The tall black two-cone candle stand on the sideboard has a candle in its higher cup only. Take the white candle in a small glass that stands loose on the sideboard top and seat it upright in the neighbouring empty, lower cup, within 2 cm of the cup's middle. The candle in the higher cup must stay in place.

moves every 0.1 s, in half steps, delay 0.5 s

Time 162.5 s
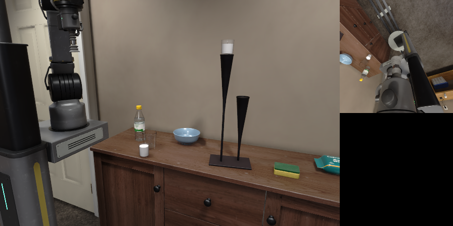C514 R442494389502600500433501426040e398443465

hold
R504502505498496496500
R511504512495492494500
R518508523491486489500
R524512532489482485500
R528512537487478484500
R530514541483474483500
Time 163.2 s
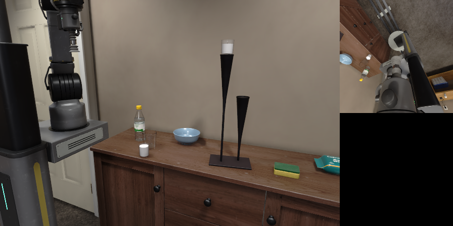C514 R442494389502600500433502426040e398443465

R532516545481474482500
R534518548483474483500
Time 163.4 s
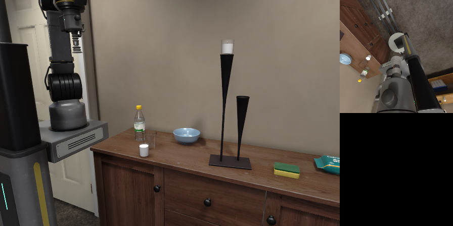C514 R444494391506600497436502423040e397442466

R534518548481472485500
R533520550480472486500
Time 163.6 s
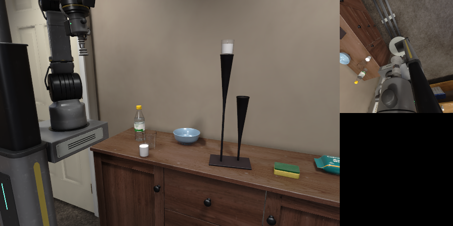C514 R446496394512599493442502418040e394442470

R534522556482472487500
R536522557481472489500
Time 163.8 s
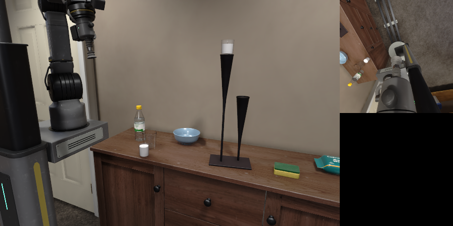C514 R450498399520597488451499413040e391442475

R535524558480470491500
R535526561480470491500
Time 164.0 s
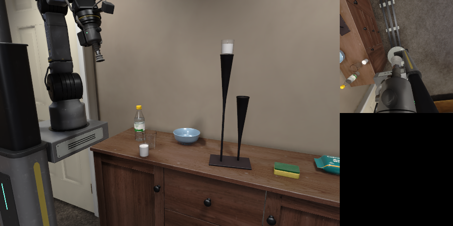C514 R454500404527595484460496408040e387442480

R537528565481470492500e479508520
R537530570482470495500e484506516
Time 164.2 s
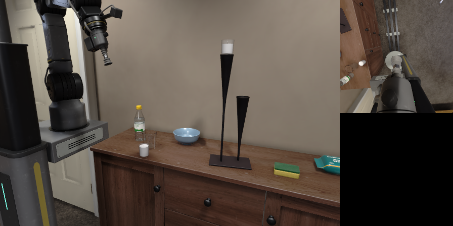C514 R458502410534592480470490405040e384443483

R536532574481470496500
R537534577482468497500
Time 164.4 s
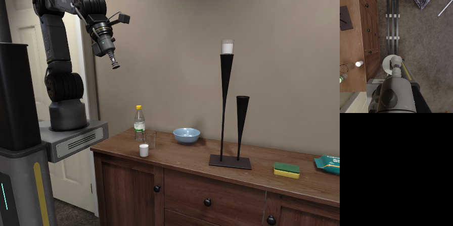C514 R462505417540589477480484403040e380444486

R539536581484468501500
R538538585486466502500
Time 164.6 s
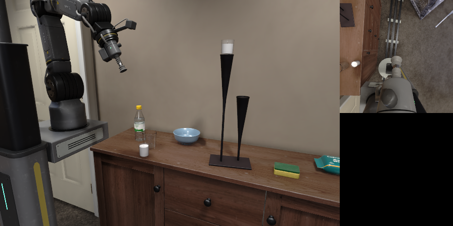C514 R466508424545586475491477403040e377445488

R536540588489466505500
R533542589490466508500
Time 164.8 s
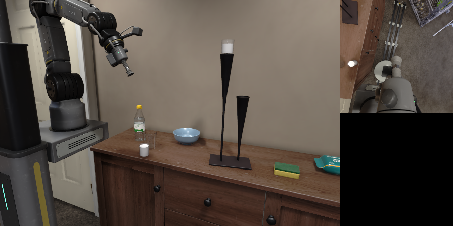C514 R470511432550583475502470405040e375446490

R532544591494466508500
R531546592498466510500
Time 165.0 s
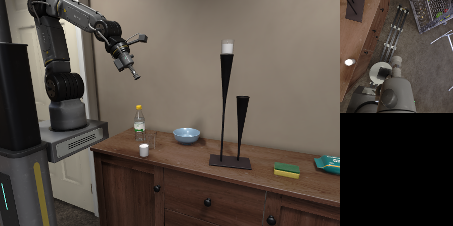C514 R474515441553581475514463408040e374446490

R527546587498466510500
R522548584498466510500
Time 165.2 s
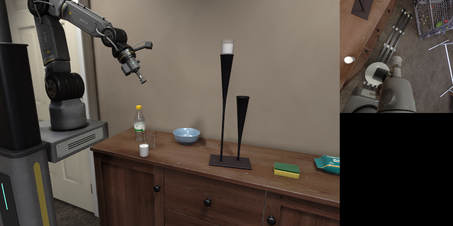C514 R478519450555581478526459413040e375445490

R515550579496466512500
R511554571495464514500
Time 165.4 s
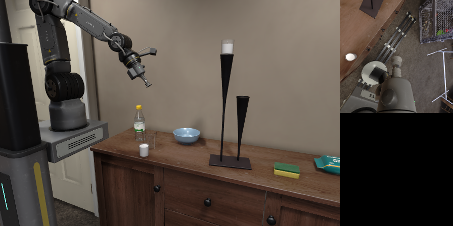C514 R482524460555582482538457418040e378445488

R509554565495464514500
R502556560494466513500
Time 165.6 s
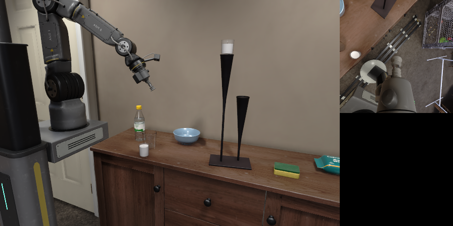C514 R485529471553584488550458425040e383443486

R495558553494468513500
R491558548494468513500
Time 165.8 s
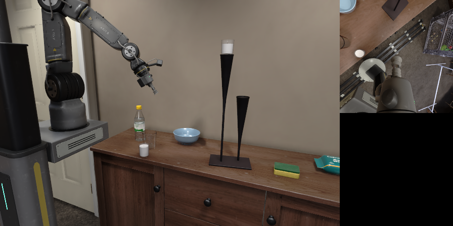C514 R487535480551586494562459433040e389443483

R487558540492468514500
R482560533492468514500
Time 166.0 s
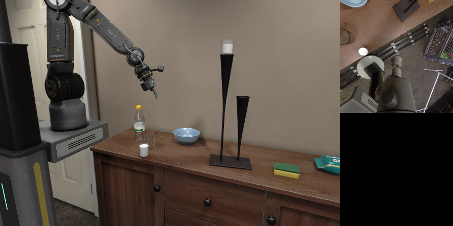C514 R488541487546589499572461443040e396442479

R478560528492468514500
R474560523491468516500
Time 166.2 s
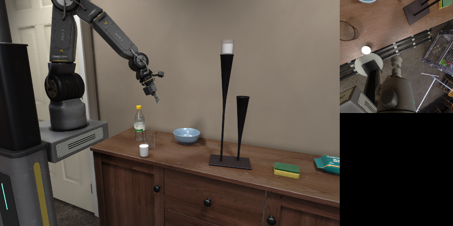C514 R488547494542591502581464454040e404443475

R470560518490468518500e562530488
R468560514491468516500
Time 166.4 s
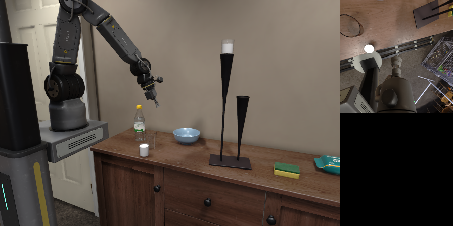C514 R487554499537593504588467465040e412444471

R467562509493470517500
R463562508492470519500
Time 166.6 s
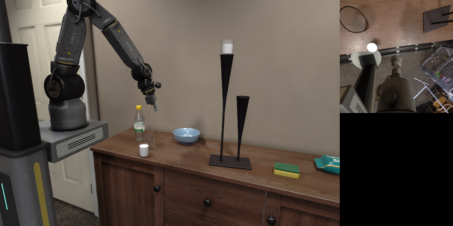C514 R485560502531595505593471478040e419447470

R463556504492472519500
R467550499494476515500e547534496
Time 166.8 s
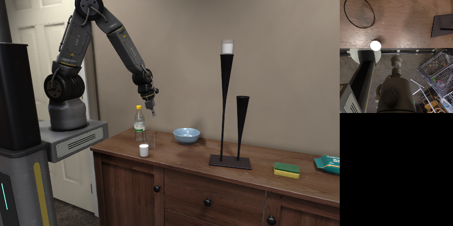C514 R482567505524597505597476491040e426449469

R471540499496480512500e538530495
R477530498496486509500e527524497
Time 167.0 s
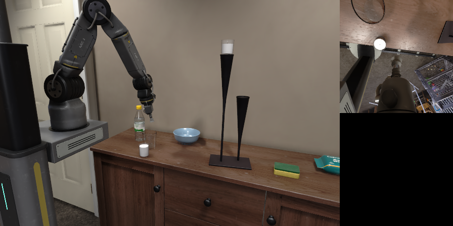C514 R478574506517598505598482503040e433453468

R487518498495492507500e517516500
R496506499e507506500
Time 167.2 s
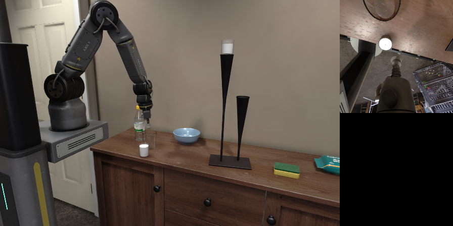C514 R474581507510599503598490515040e439457468

hold
hold
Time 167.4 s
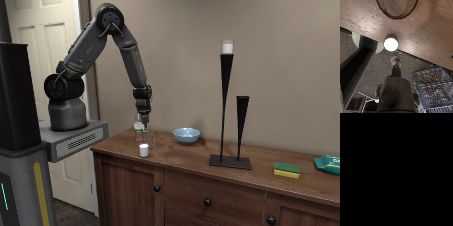C514 R470586507504600502597496524040e445461468

R499524502502500501460
R499548502
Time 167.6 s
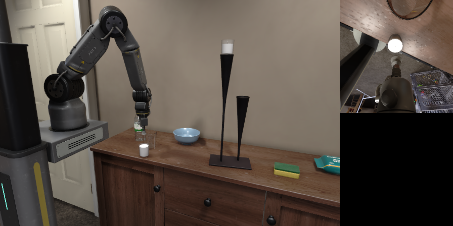C514 R468589507501600500596499528040e448463468

R499552504500500500500
R498546503
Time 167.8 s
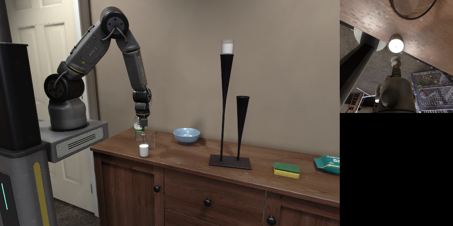C514 R468589507500600499596500529040e449464468

R499538502
R500530500
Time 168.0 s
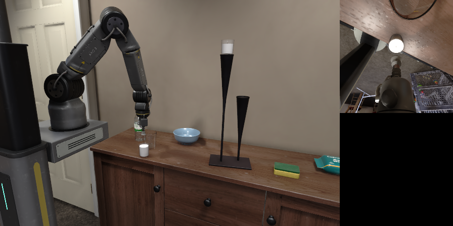C514 R468590507500600500596500529040e449464468

R501522498e507510529
R500514500e502504528
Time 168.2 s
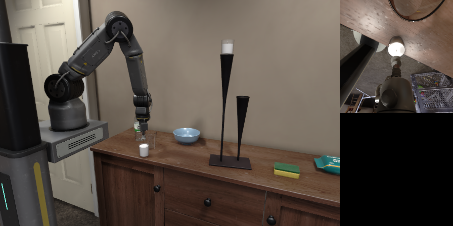C514 R468596507499600500596501529040e452467470

R500508500e500502522
R502506501
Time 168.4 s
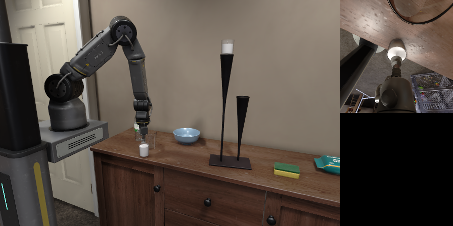C514 R467601507499600500596501529000e455470474

R502506501
R502504501
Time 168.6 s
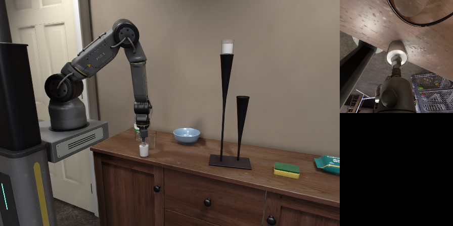C514 R467604507499600500596501529000e457473477

R502492501e492492501
R502476501e484480489
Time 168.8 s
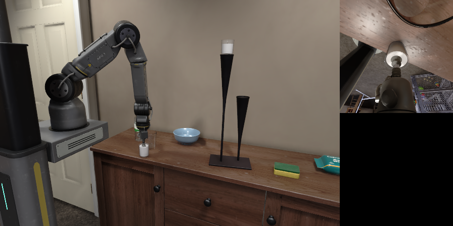C514 R467605507500600500596500529000e457473480

R498452499500498500500e475468466
R499432494500498500500e464456450
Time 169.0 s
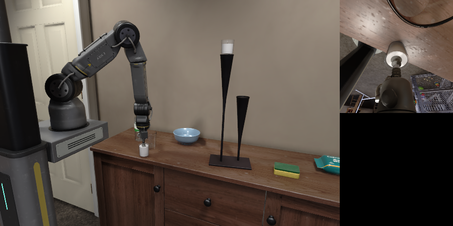C514 R467605507500600500596500529000e457473482

R499416492500494500500e449448440
R495404489500490500500e433444436
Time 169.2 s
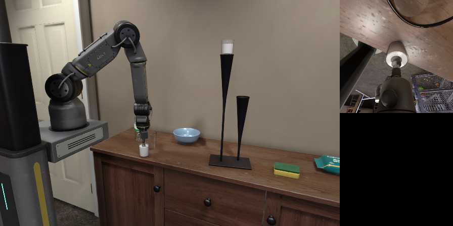C514 R467605507500600500596500529000e457473482

R492398480500486500500e419444438
R491398471499478502500
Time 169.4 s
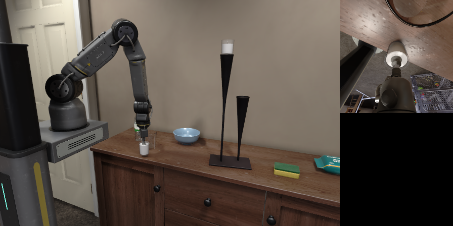C514 R468602507500600500596500529000e455471481

R491402467500470503500
R492408465502466501500
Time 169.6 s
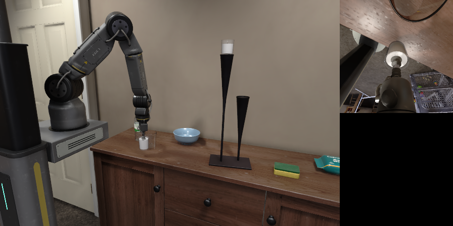C514 R468593507500600500595500530000e451466476

R495422469500468500500e409468490
R496438478499472502500
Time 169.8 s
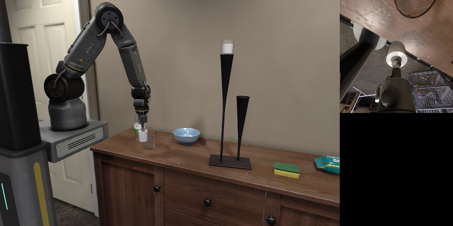C514 R467582505501600500594499535000e444460469

R500454486499478502500
R501470491500484500500
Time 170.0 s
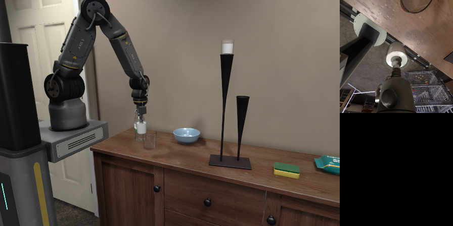C514 R466571502500600500590500544000e433453463

R501484496500492500500
hold
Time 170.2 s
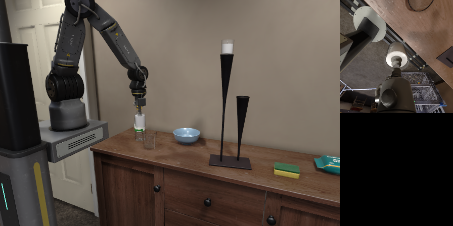C514 R465561498501600500584499555000e421448461

hold
hold
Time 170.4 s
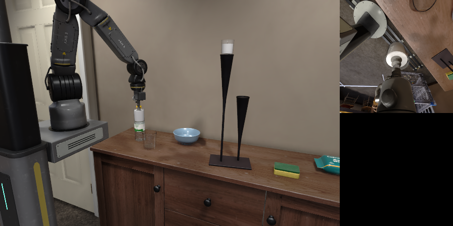C514 R465555496500600500578500563000e413446461

B500498500
B500493500
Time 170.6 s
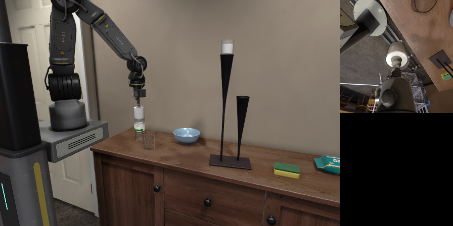C514 R465552495500600500574500567000e409444462

B500486500
B500478500
B500471500
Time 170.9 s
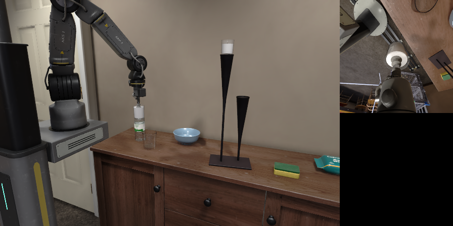C514 R465552495500600500574500567000e408444462

B500464500
B500458500
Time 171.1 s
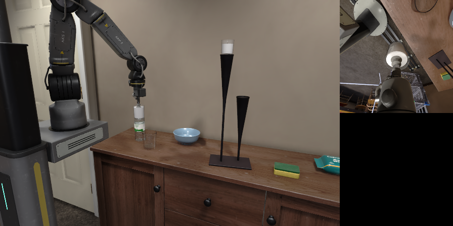C514 R465552495500600500574500567000e408444462

B500452500
B499447500
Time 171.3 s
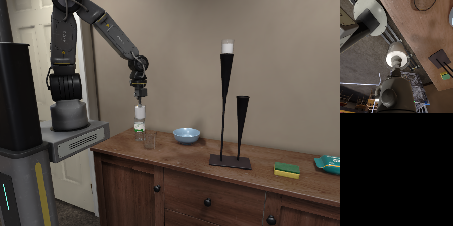C514 R467552494500600500574500567000e411444461

B499443500
B500439500
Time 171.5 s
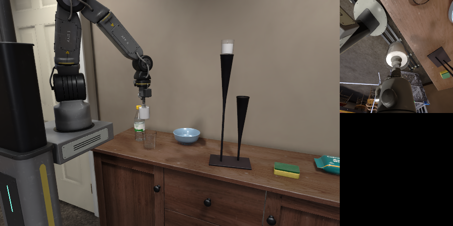C514 R473552491500600500574500567000e417444458

B500436500
B500433499
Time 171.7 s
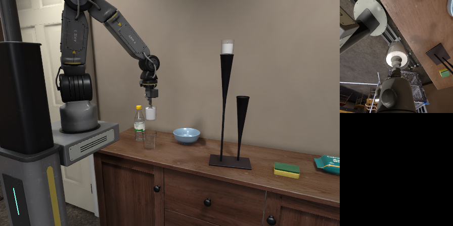C514 R481552487500600500574500567000e425444454

B500431499
B500430500
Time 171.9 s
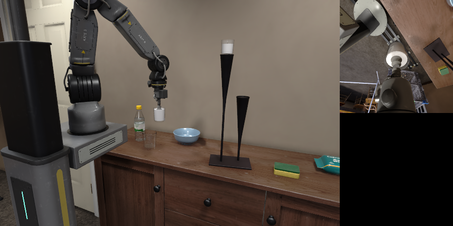C514 R492552482500600500574500567000e435444449

B500431500
B500431500
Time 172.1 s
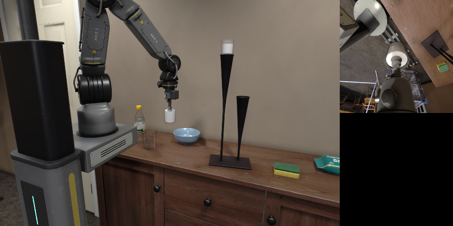C514 R504552476500600500574500567000e448444443

B499433500
B499435500
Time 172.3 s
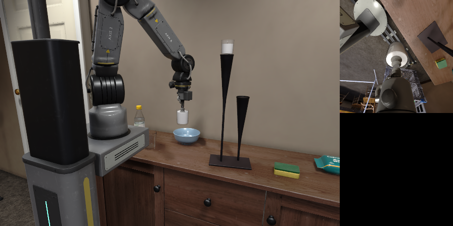C514 R518552469500600500574500567000e461444436

B501438500
B500442500
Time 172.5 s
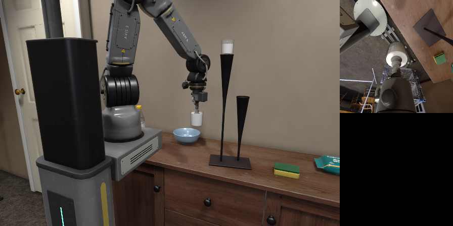C514 R532552462500600500574500567000e475444430

B499446500
B500451500
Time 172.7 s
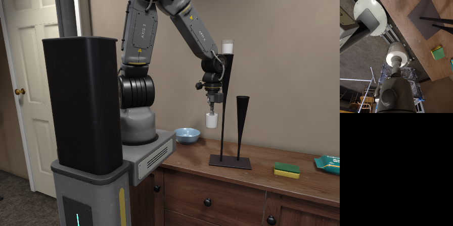C514 R546552456500600500574500567000e489444423

B500457500
B500464500
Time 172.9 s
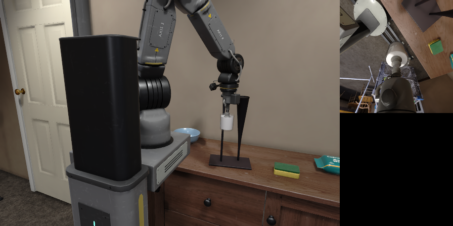C514 R559552449500600500574500567000e503444416

B500470500
B500476500
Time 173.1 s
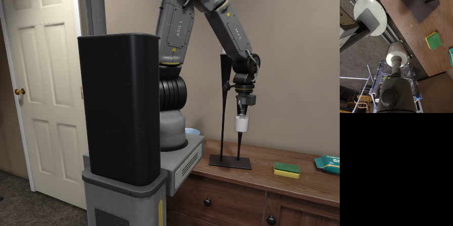C514 R571552444500600500574500567000e514444411

B500484500
B500492500
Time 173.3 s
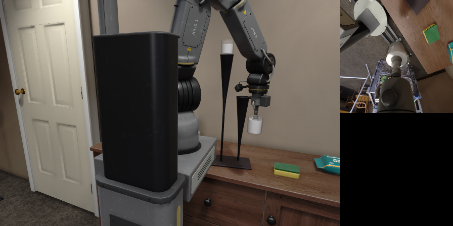C514 R581552438500600500574500567000e525444406

hold
hold
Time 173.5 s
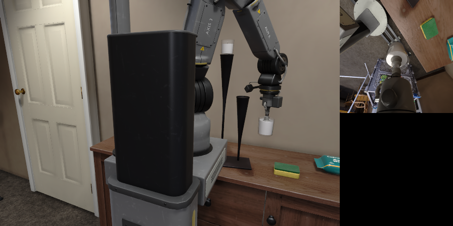C514 R589552435500600500574500567000e532444402

hold
hold
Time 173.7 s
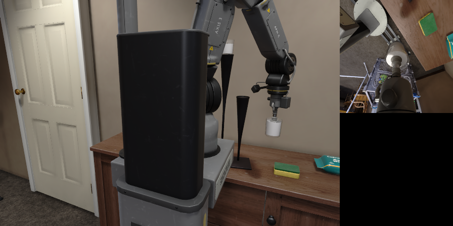C514 R594552432500600500574500567000e537444400

R503488519500498500500
R509478540500496500500
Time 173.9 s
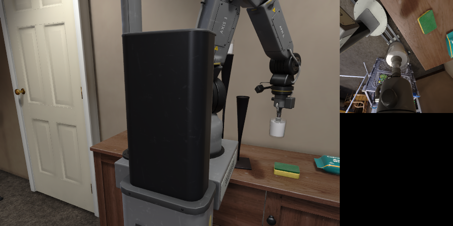C514 R596552431500600500574500567000e539444399

R512468560500492500500
R513458572502490501500
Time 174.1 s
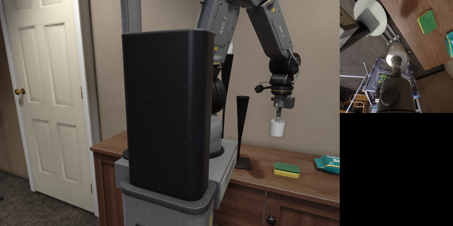C514 R596552432500600500574500567000e539444399

R512448581502490501500e523504506
R510442587500490500500e527506507
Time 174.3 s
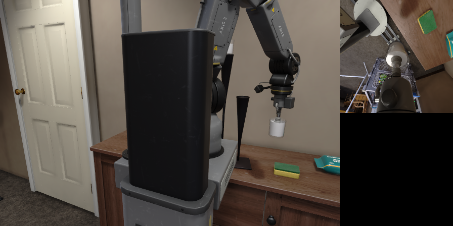C514 R596552432500600500574500567000e539444399

R505438587500490500500
R499434585500490503500
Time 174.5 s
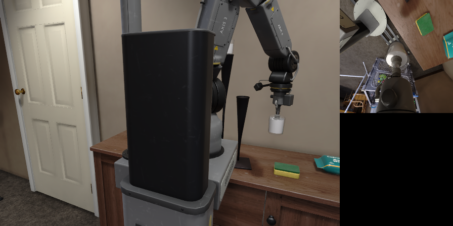C514 R596549436500600500573500568000e539444400

R492432582500490503500
R487432578500492503500
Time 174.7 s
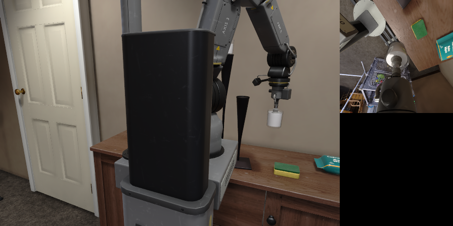C514 R598545444500600500571500571000e541444401

R474438579502492501500e522506518
R465452578502490501500
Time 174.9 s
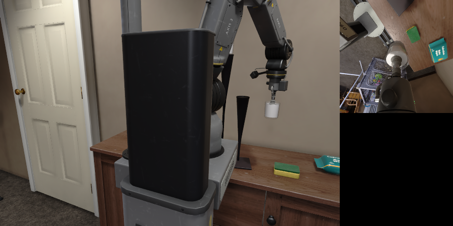C514 R599538454500600500568500574000e544445402

R457480565500492503500
R452504552499494502500
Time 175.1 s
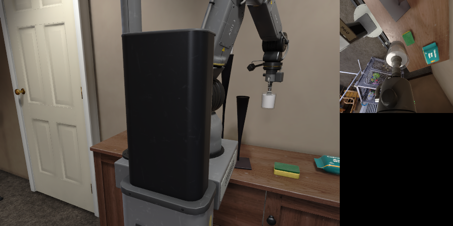C514 R599531463499600500565501576000e546445404

R460516533500496500500
R471518517
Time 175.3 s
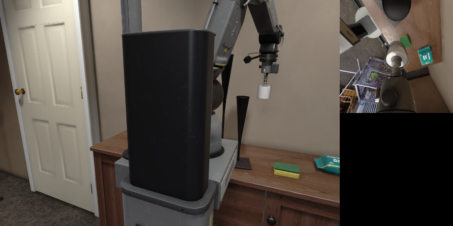C514 R597523472498600500562501578000e548446406

R485510507
hold
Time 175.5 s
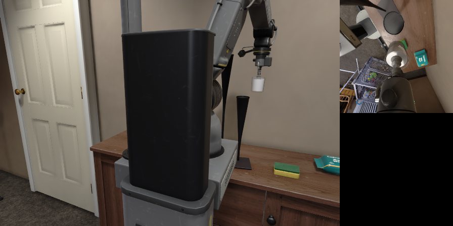C514 R594518481498600500559501581000e551446408

hold
hold
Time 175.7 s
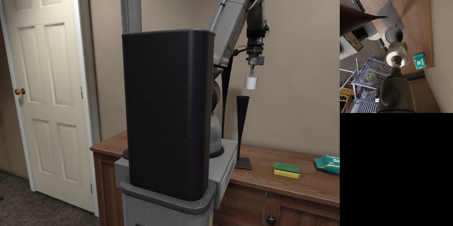C514 R588518487497600499557502582000e552447411

R498510499500498500500e508504496
R497518498e510504497
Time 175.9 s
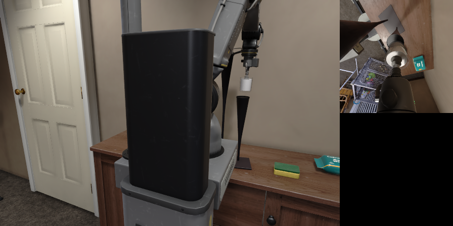C514 R585520489497600499557502582000e552447412

R498518499e506502499
R497514500e504502501
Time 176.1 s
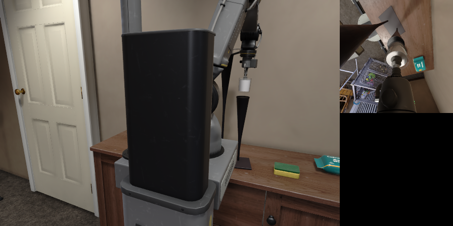C514 R584520489497600500557502582000e552447413

R498512499e504502501
R500510500
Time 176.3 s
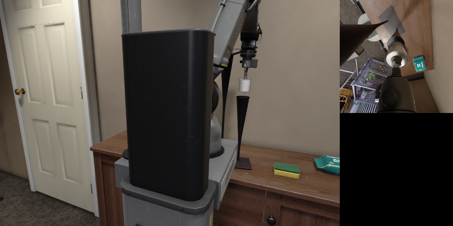C514 R584521489497600500557502582000e552447412

R500508500
R500506500
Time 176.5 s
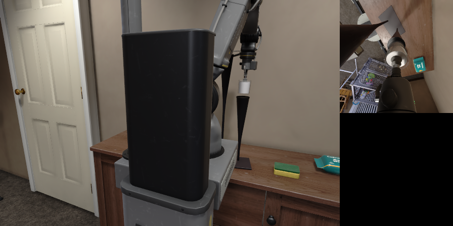C514 R584523489497600500556502583000e553447412

R500504500
R500504500500500500530
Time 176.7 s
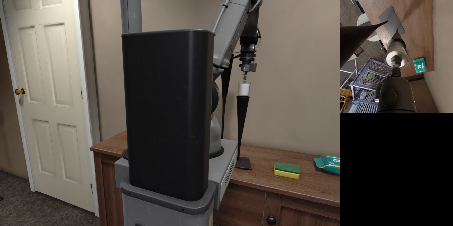C514 R584525489497600500556502583000e553448412

hold
hold
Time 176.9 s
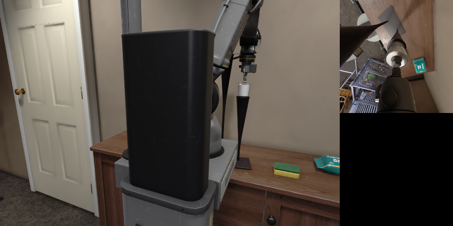C514 R584526489497600500556502583000e554448412

hold
R500504500
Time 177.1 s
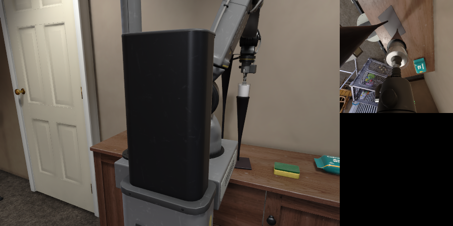C514 R583526489497600500556502583000e554448412

hold
hold
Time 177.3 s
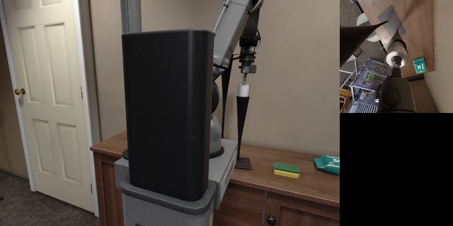C514 R583526489498600500556502583000e554448412

hold
R503488500
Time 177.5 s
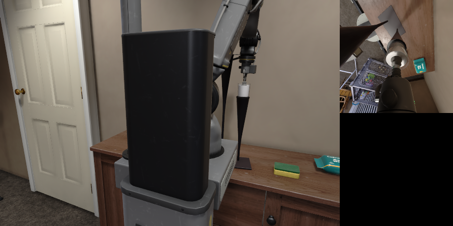C514 R584527489497600500556502583040e554448413

R503476500
R508462499502500497500
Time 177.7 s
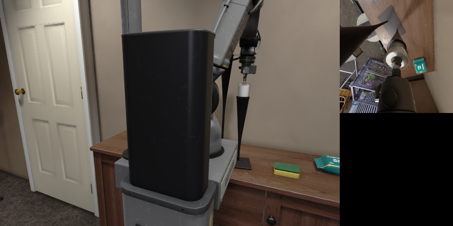C514 R583527489497600500556502583040e554448413

R519452497503500495500
R542452495507500490500e484494489
R563458493513500485500e490496483
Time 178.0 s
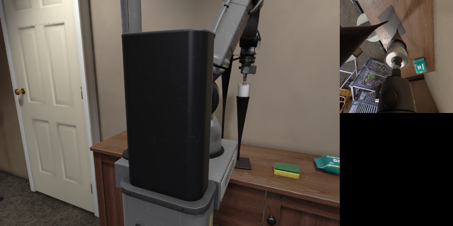C514 R583527489497600500556502583040e554448413

R577472491517500480500e491498484
R582484491519500477500e495498487
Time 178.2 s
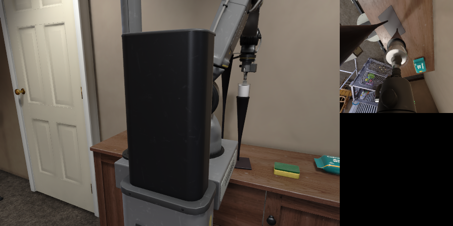C514 R584524489497600500556502583040e553448412

R577486495521502473500e491496489
R566486497519502472500e485496490
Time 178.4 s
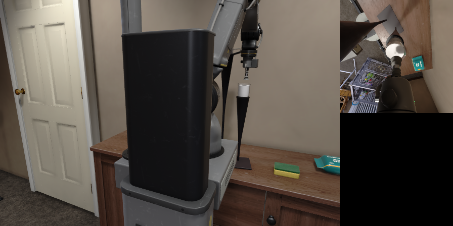C514 R586519488499600501556499583040e550446412

R553484501518500474500
R547484503518500474500
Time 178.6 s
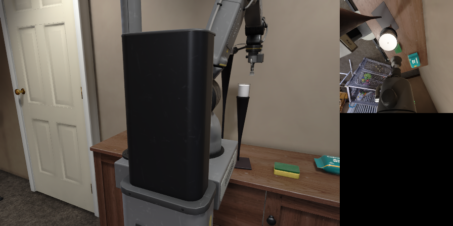C514 R593514488505600506556492582040e549446410

R537486504518500478500
R527488504515500481500
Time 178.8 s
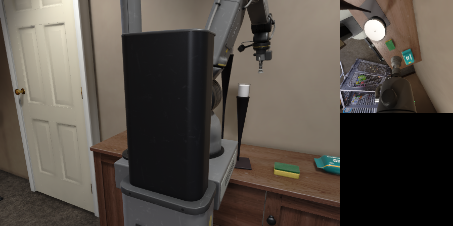C514 R602512487514598513555481582040e549446408

R519490504510500485500
R515494503508500489500
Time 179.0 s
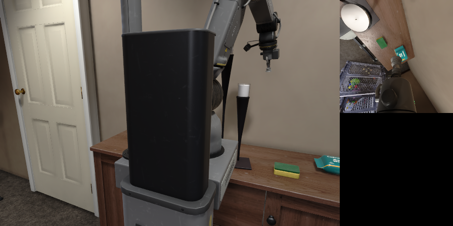C514 R609510486524595520553470579040e547445407

R509496501
hold
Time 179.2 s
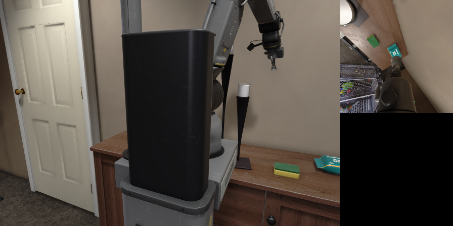C514 R615509487533590527549459577040e545445407

hold
hold
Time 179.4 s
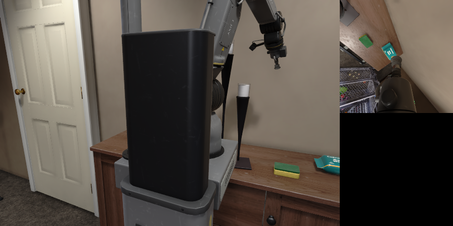C514 R618507487539586532546451574040e543444407

hold
hold
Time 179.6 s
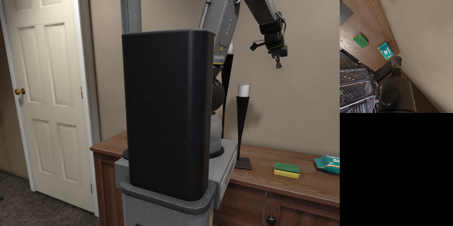C514 R620506488543583535544447573040e542444407

hold
hold
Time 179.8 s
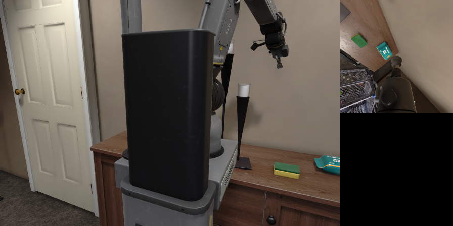C514 R620506487543583535544446572040e542444407

hold
hold
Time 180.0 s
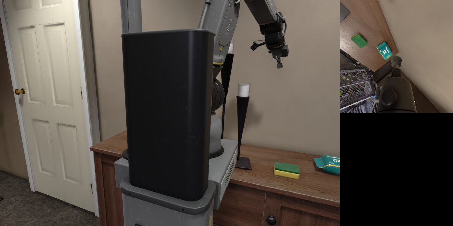C514 R620506487543583535544446572040e542444407

hold
hold
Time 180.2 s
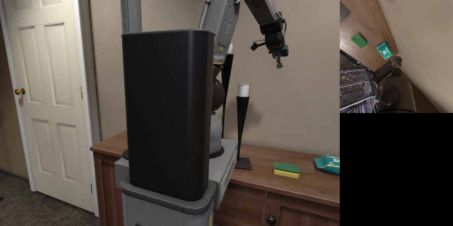C514 R620506487543583535544446572040e542444407

hold
hold
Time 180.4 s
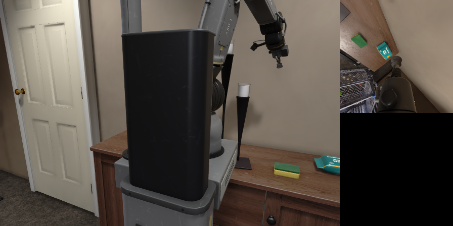C514 R620506487543583535544446572040e542444407

done
